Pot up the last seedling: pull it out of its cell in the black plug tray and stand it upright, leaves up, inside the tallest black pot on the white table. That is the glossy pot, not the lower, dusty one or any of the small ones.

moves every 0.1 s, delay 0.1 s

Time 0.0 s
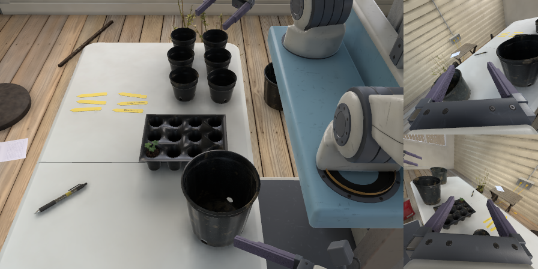C547 R507616463436524427424492564080e553530490 L510632310415521547552534578080e564546271

hold
R499501498501498498500
R498502494502495496500
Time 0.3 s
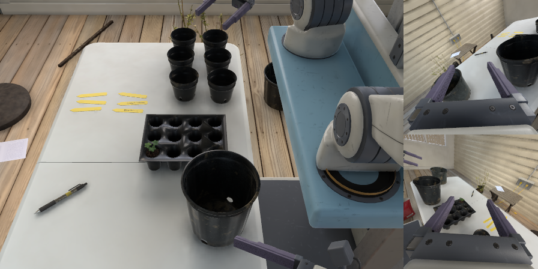C547 R507616463436524427424492564080e553530490 L510632310415521547552534579080e564546271

R496504489504491493500
R494505485506488490500
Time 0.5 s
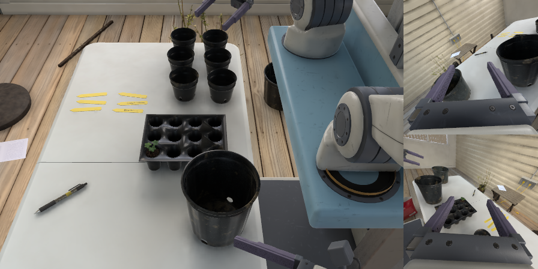C547 R507617461439526425422493562080e552530489 L510632310415521547552534578080e564546271

R493506482507485487500
R492507480508484486500
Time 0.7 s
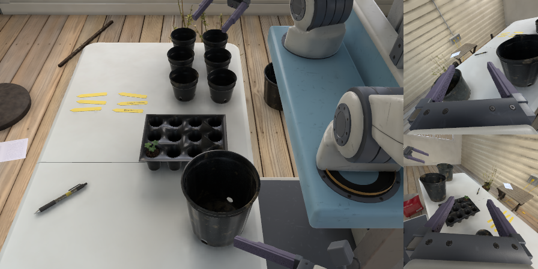C547 R506618459446532422417495556080e549528486 L510632310415521547552534578080e564546270

R492508480509483486500
R491509479511483486500
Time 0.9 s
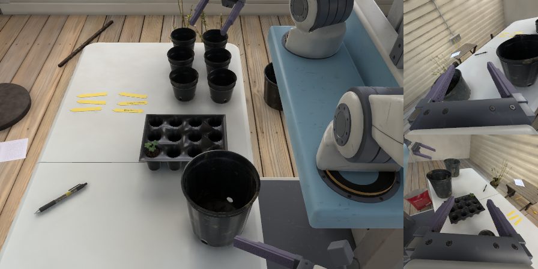C547 R505619455457540419412500547080e545526482 L510632310415521547552534578080e564546270

R491510479512484486500
R490510479513485486500
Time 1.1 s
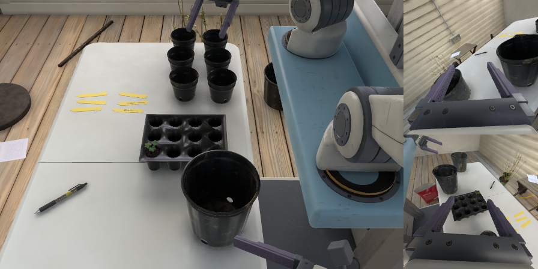C547 R503620452469548418408505538080e541524478 L510632311415521547552534578080e564546270

R490510479513485487500
R489511479514485487500
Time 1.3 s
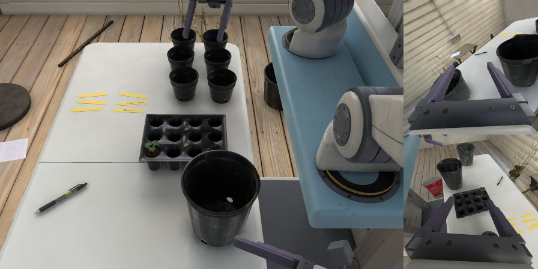C547 R502622448480557420405510530080e537522472 L510632311415521547552534578080e564546270

R488511478516486488500
R487512478517487489500
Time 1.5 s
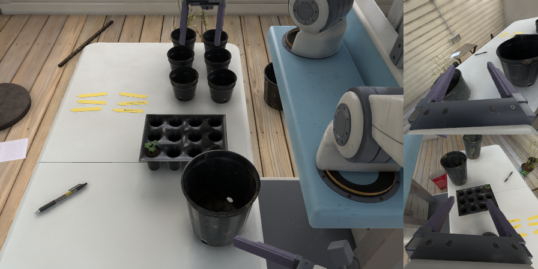C547 R500624445492564424404515523080e533521467 L510632310415521547552534578080e564546270

R486513477518488490500
R485514476519489491500
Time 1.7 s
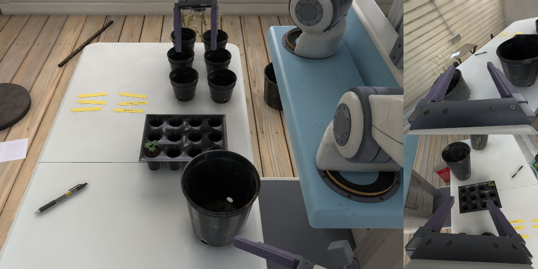C547 R498626441502572430403519517080e530520461 L510632310415521547552534578080e564546271

R483515475520490492500
R481517473521491493494
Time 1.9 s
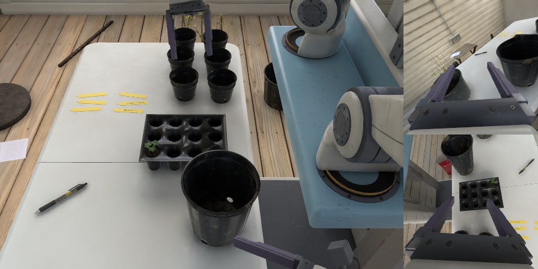C547 R495629437511579439404523513080e527519456 L510632310415521547552534578080e564546271

R479519471522493495500
R476521469523495497495
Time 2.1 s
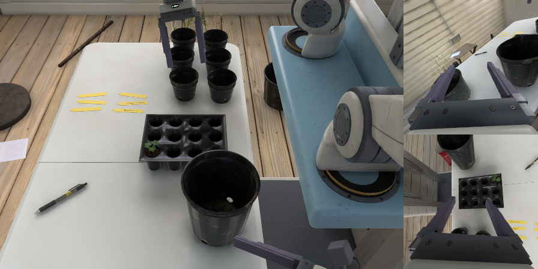C547 R492631432517585450404526511074e525519450 L510632310415521547552534578080e564546271

R474524466524497500500
R471527464524499503494
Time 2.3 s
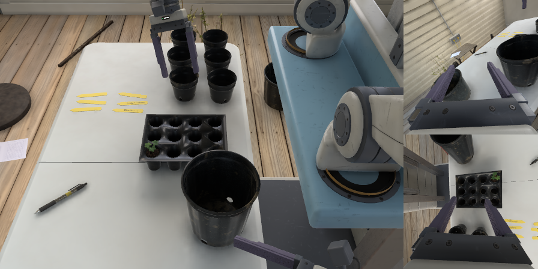C547 R488635427520591463404526511069e522520444 L510632310415521547552534578080e564546271

R469531461523503506500
R466535459521506509495
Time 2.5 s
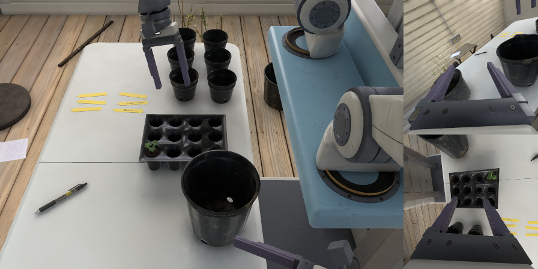C547 R483640421519595476404523514063e518521436 L510632310415521547552534578080e564546271

R467539460518509510500
R469543462514511511500
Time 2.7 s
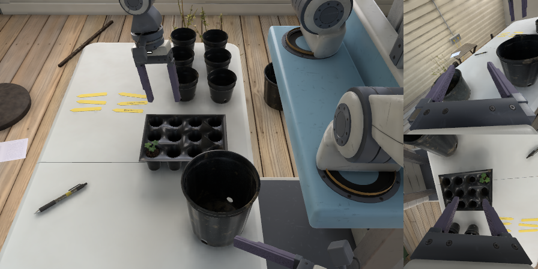C547 R478646414513598488403516519058e515524429 L510632310415521547552534578080e564545271

R475541469510512510500
R481537477507512509500
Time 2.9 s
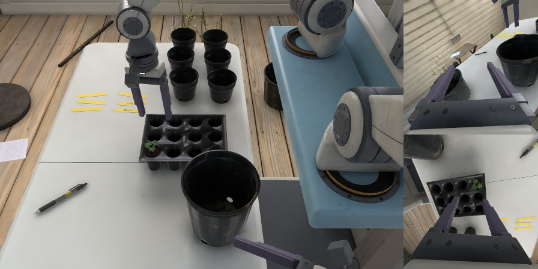C547 R473653408507600496404508526058e511528422 L510632310415521547552534578080e564545271

R489527486504509506500
R494515493
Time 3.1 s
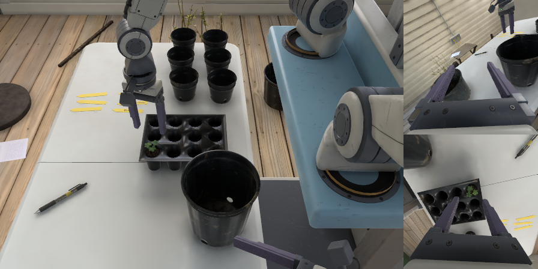C547 R470658405503600499405503531058e507533417 L510632310415521547552534578080e564545271

hold
hold
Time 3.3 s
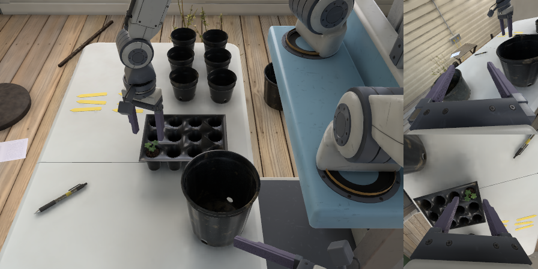C547 R469662403500600500406500535058e506535414 L510632310415521547552534578080e564546271

hold
R502509501
R502519501
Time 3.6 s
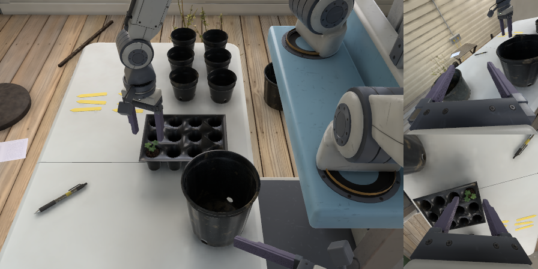C547 R469662403500600500407500535058e506535414 L510632310415521547552534578080e564546270

R502530502
R501534501
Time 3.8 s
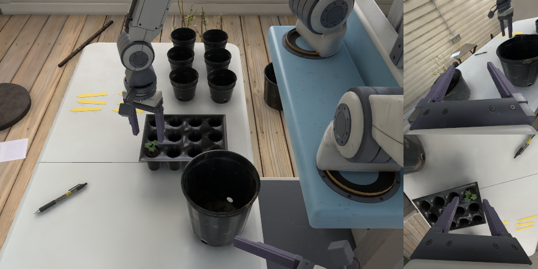C547 R469664403500600500407500535058e504537414 L510632310415521547552534578080e564546270

R500531501
R500525500
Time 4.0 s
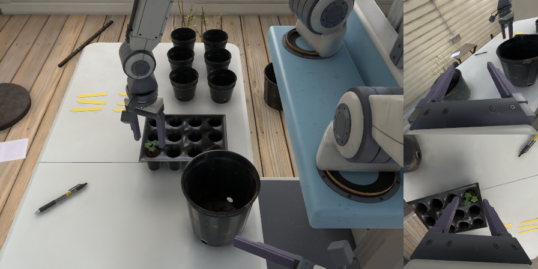C547 R469670403500600500407500535058e502541413 L510632310415521547552534578080e564546270

R500515500
hold
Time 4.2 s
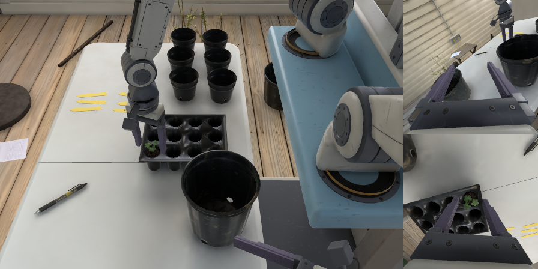C547 R469675403500600500407500535058e499544412 L510632310415521547552534578080e564546270

hold
R500500500500500500460
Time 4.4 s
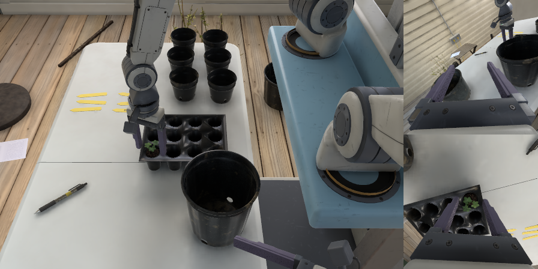C547 R469677403500600500407500535058e498546412 L510632310415521547552534578080e564546271

R500500500500500500460
R500500500500500500473
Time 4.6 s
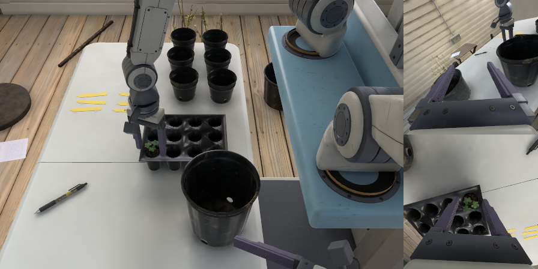C547 R469677403500600500407500535043e498546412 L510632310415521547552534578080e564546271

hold
hold
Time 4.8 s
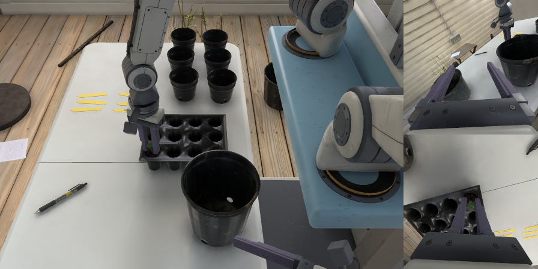C547 R469677403500600500407500536019e498546412 L510632310415521547552534578080e564546270

R500500500500500500496
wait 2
R500493500500500500507
R500487500
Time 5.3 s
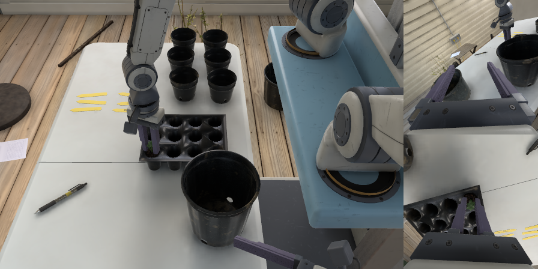C547 R469677403500600500407500535019e498546412 L510632310415521547552534578080e564546270

R500479500
R501475500
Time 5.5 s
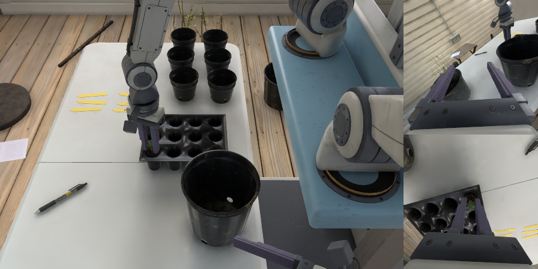C547 R469676403500600500407500535019e499544412 L510632310415521547552534578080e564546270

R500467500
R501459500
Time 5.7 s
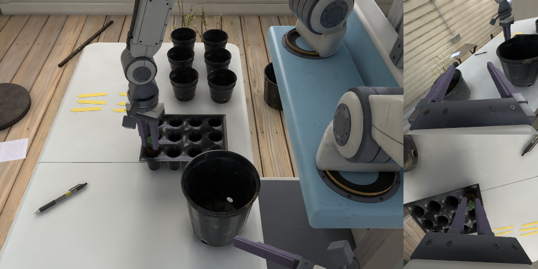C547 R469671403500600500407500536019e501541413 L510632310415521547552534578080e564546270

R502448498500499500500
R504441496500497500500
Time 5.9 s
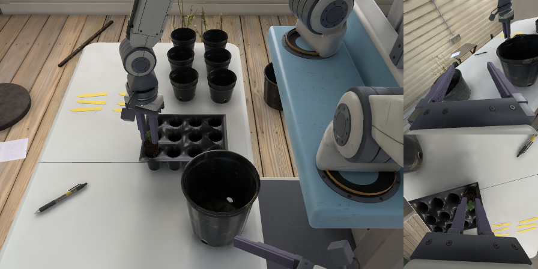C547 R469665403500600500407500535019e504537414 L510632310415521547552534578080e564546270

R509437491500495500500
R515439485500493499500
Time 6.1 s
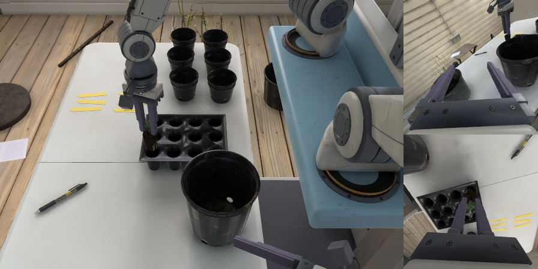C547 R470655403499600500406499535019e510531415 L510632310415521547552534578080e564546270

R523444477500492499500
R529451470500492499500
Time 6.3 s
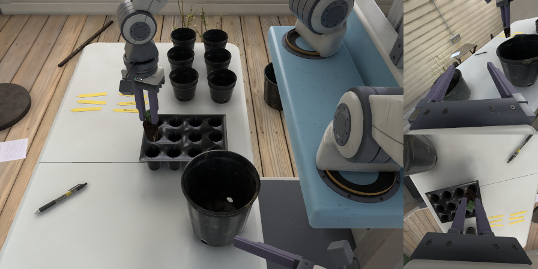C547 R472645401499600500405499531019e517524416 L510632310415521547552534578080e564546270

R536461464500492500500
R540470459500492500500
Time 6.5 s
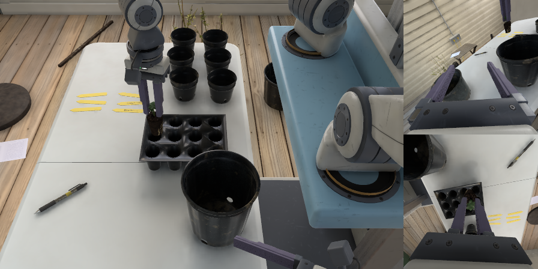C547 R476636396500600500404500526019e524520416 L510632310415521547552534578080e564546270

R543479455500492500500
R545486453500492499500
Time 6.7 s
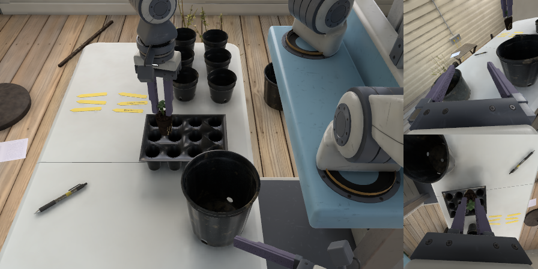C547 R483630390499600500402499522019e531516415 L510632310415521547552534578080e564546270

R546493452500492499500
R546497453500492499500
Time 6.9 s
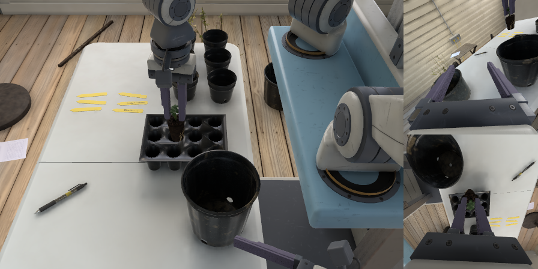C547 R490627382499600501401499517019e536515413 L510632310415521547552534578080e564546270

R545500455499493499500
R542501457499493499500
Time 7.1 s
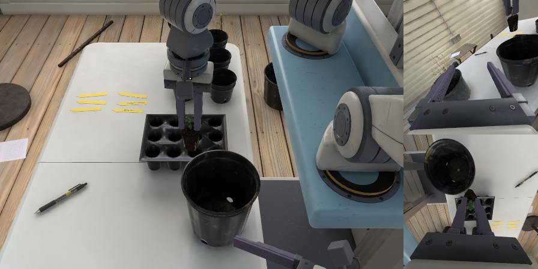C547 R498626374499600501401499513019e540514410 L510632310415521547552534578080e564546270

R535501464499494499500
R527501471499495500500
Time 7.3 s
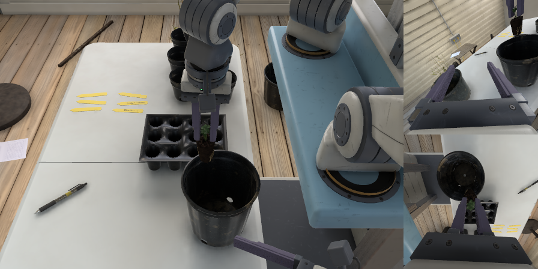C547 R505627367500600501400500509019e542514407 L510632310415521547552534578080e564546271

R517501482
hold
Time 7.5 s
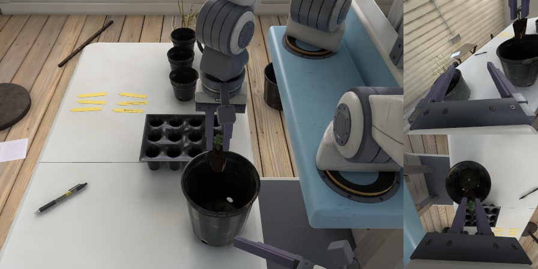C547 R511627361500600501400500505019e544514405 L510632310415521547552534578080e564546271

hold
hold
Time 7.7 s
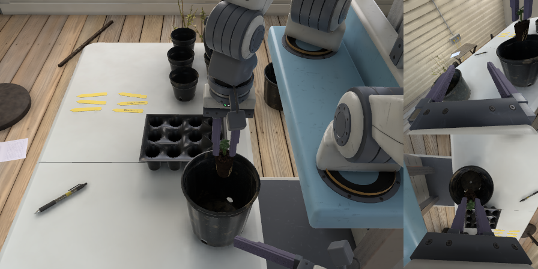C547 R513627359500600500400500504019e545514404 L510632310415521547552534578080e564546271

hold
R500510500
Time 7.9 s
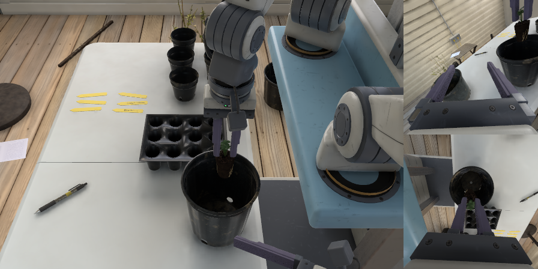C547 R513627359500600500400500504019e545514404 L510632310415521547552534578080e564546271

R500522500
R500537499
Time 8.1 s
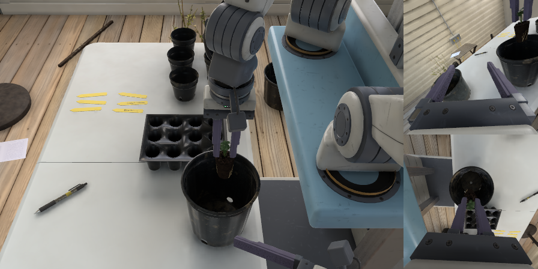C547 R513628359500600500400500504019e545515404 L510632310415521547552534578080e564546270

R500546499
R500554499500500500500
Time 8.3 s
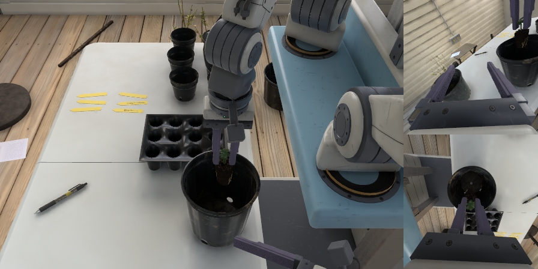C547 R513635359500600500400500504019e543517401 L510632310415521547552534578080e564546270

R500559499
R500561500
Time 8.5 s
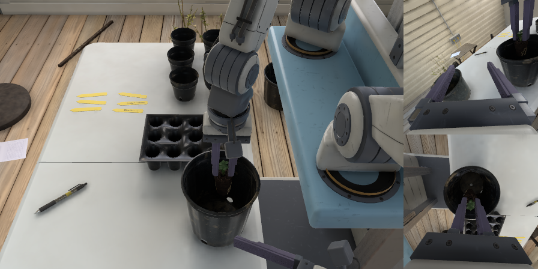C547 R513644359500600500400500504019e539520396 L510632310415521547552534578080e564546271

R500561500
R500557500
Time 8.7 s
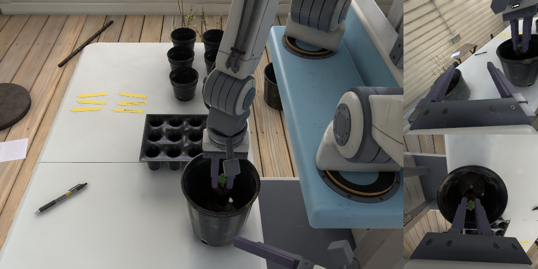C547 R513654359500600501400500504019e535526390 L510632310415521547552534578080e564546271

R500551500
R500541500
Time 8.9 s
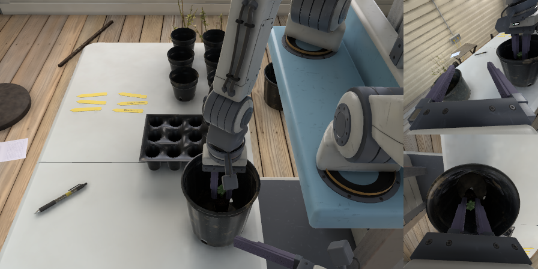C547 R513664359500600500400500504019e531532384 L510632310415521547552534578080e564545271

R500532500
R499523500
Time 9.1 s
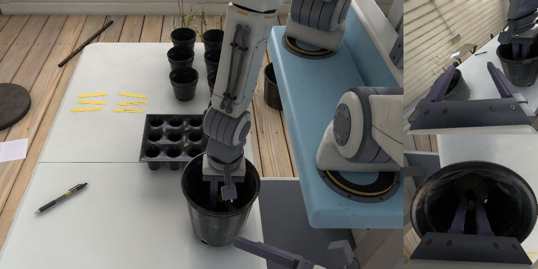C547 R513671359500600500400500504019e528538380 L510632310415521547552534578080e564545271

R499516500
R500509500
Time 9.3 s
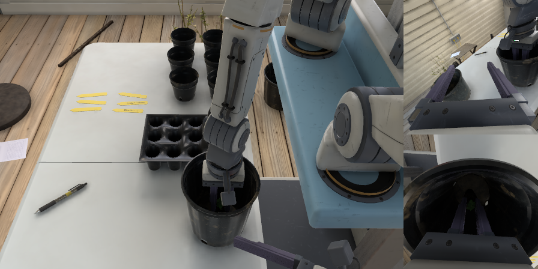C547 R513675359500600500400500504019e527541378 L510632310415521547552534578080e564545271

hold
hold
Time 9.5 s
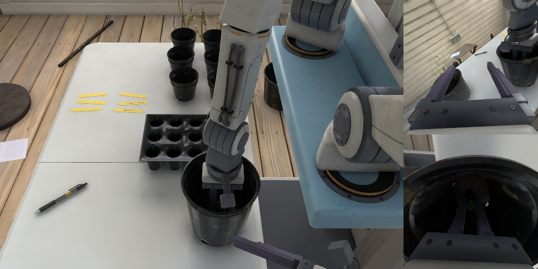C547 R513677359500600500400500504019e526543377 L510632310415521547552534578080e564546271

hold
R500501500500500500539
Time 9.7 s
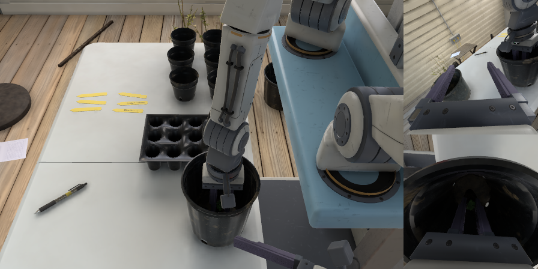C547 R513677359500600500400500504019e526543377 L510632310415521547552534578080e564546270

hold
hold
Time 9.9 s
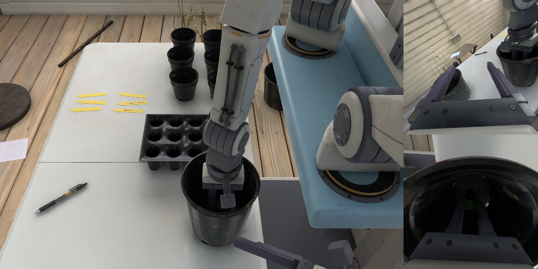C547 R513677359500600500400500504040e526543377 L510632310415521547552534578080e564546270

hold
R500498500
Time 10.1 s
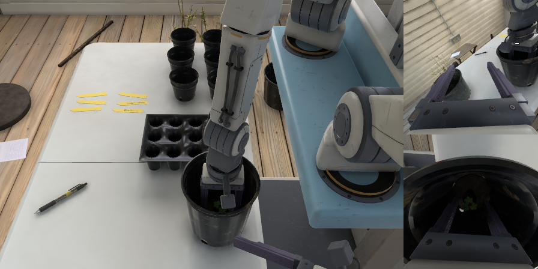C547 R513677359500600500400500504058e526543377 L510632310415521547552534578080e564546270

R500488501
R500474501
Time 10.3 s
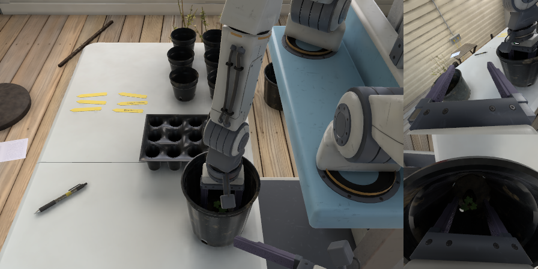C547 R513677359500600500400500504058e526543377 L510632310415521547552534578080e564546270

R500458500
R500445500
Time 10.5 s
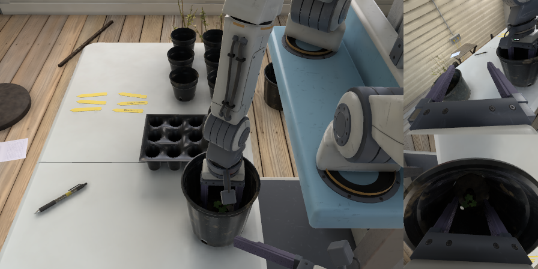C547 R513672359500600500400500504058e527540379 L510632310415521547552534578080e564546270

R500437500
R501433500
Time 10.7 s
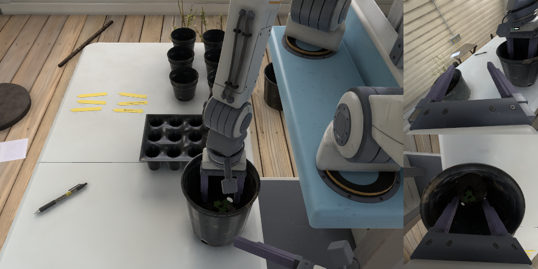C547 R513663359500600500400500504058e530534383 L510632310415521547552534578080e564546270

R500433500
R501437500
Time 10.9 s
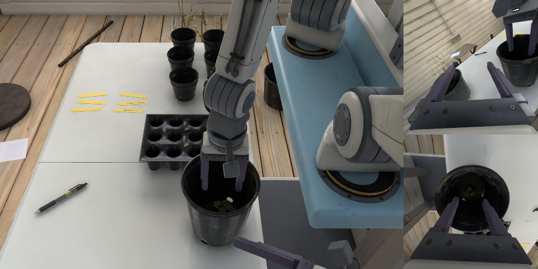C547 R513651359500600500400500504058e534527389 L510632310415521547552534578080e564546270

R500446500
R500458500
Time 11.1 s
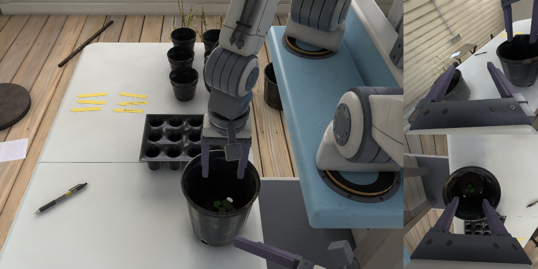C547 R513641359500600500400500504058e539521395 L510632310415521547552534578080e564546270

R500474500
hold
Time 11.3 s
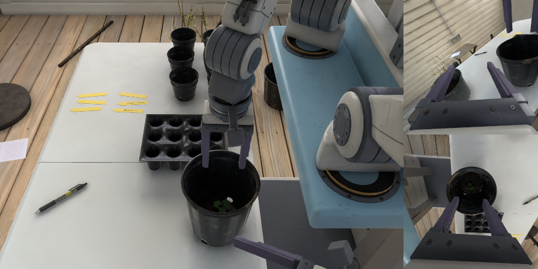C547 R513634358500600500400500504058e542517400 L510632310415521547552534578080e564546270

hold
hold
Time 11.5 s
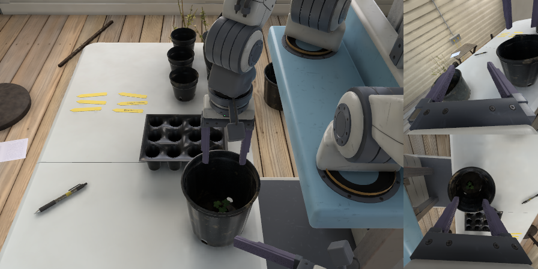C547 R513632358500600500400500504058e543516401 L510632310415521547552534578080e564546270

hold
hold
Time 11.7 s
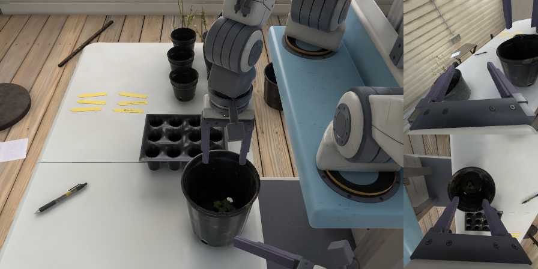C547 R513632358500600500400500504058e543516401 L510632310415521547552534578080e564546270

hold
hold
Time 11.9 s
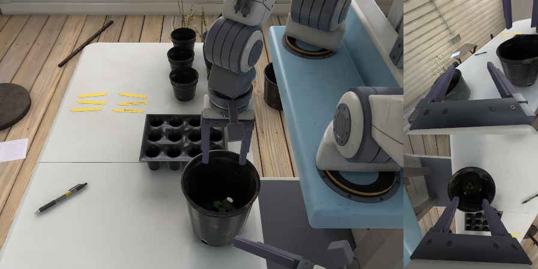C547 R513632358500600500400500504058e543516401 L510632310415521547552534578080e564546271

hold
hold
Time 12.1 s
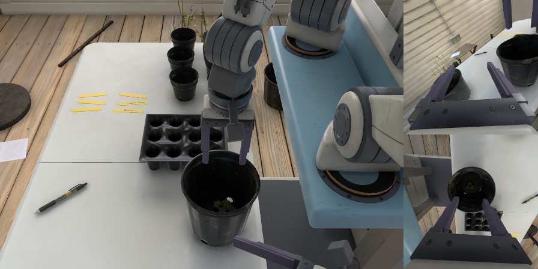C547 R513632358500600500400500504058e543516401 L510632310415521547552534578080e564546271

hold
hold
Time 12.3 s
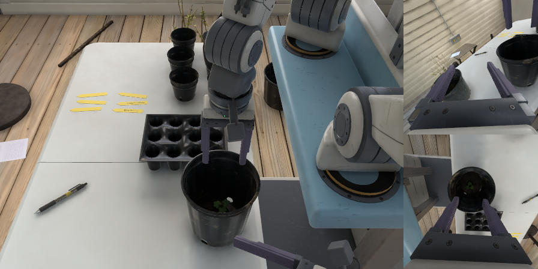C547 R513632358500600500400500504058e543516401 L510632310415521547552534578080e564546271

done
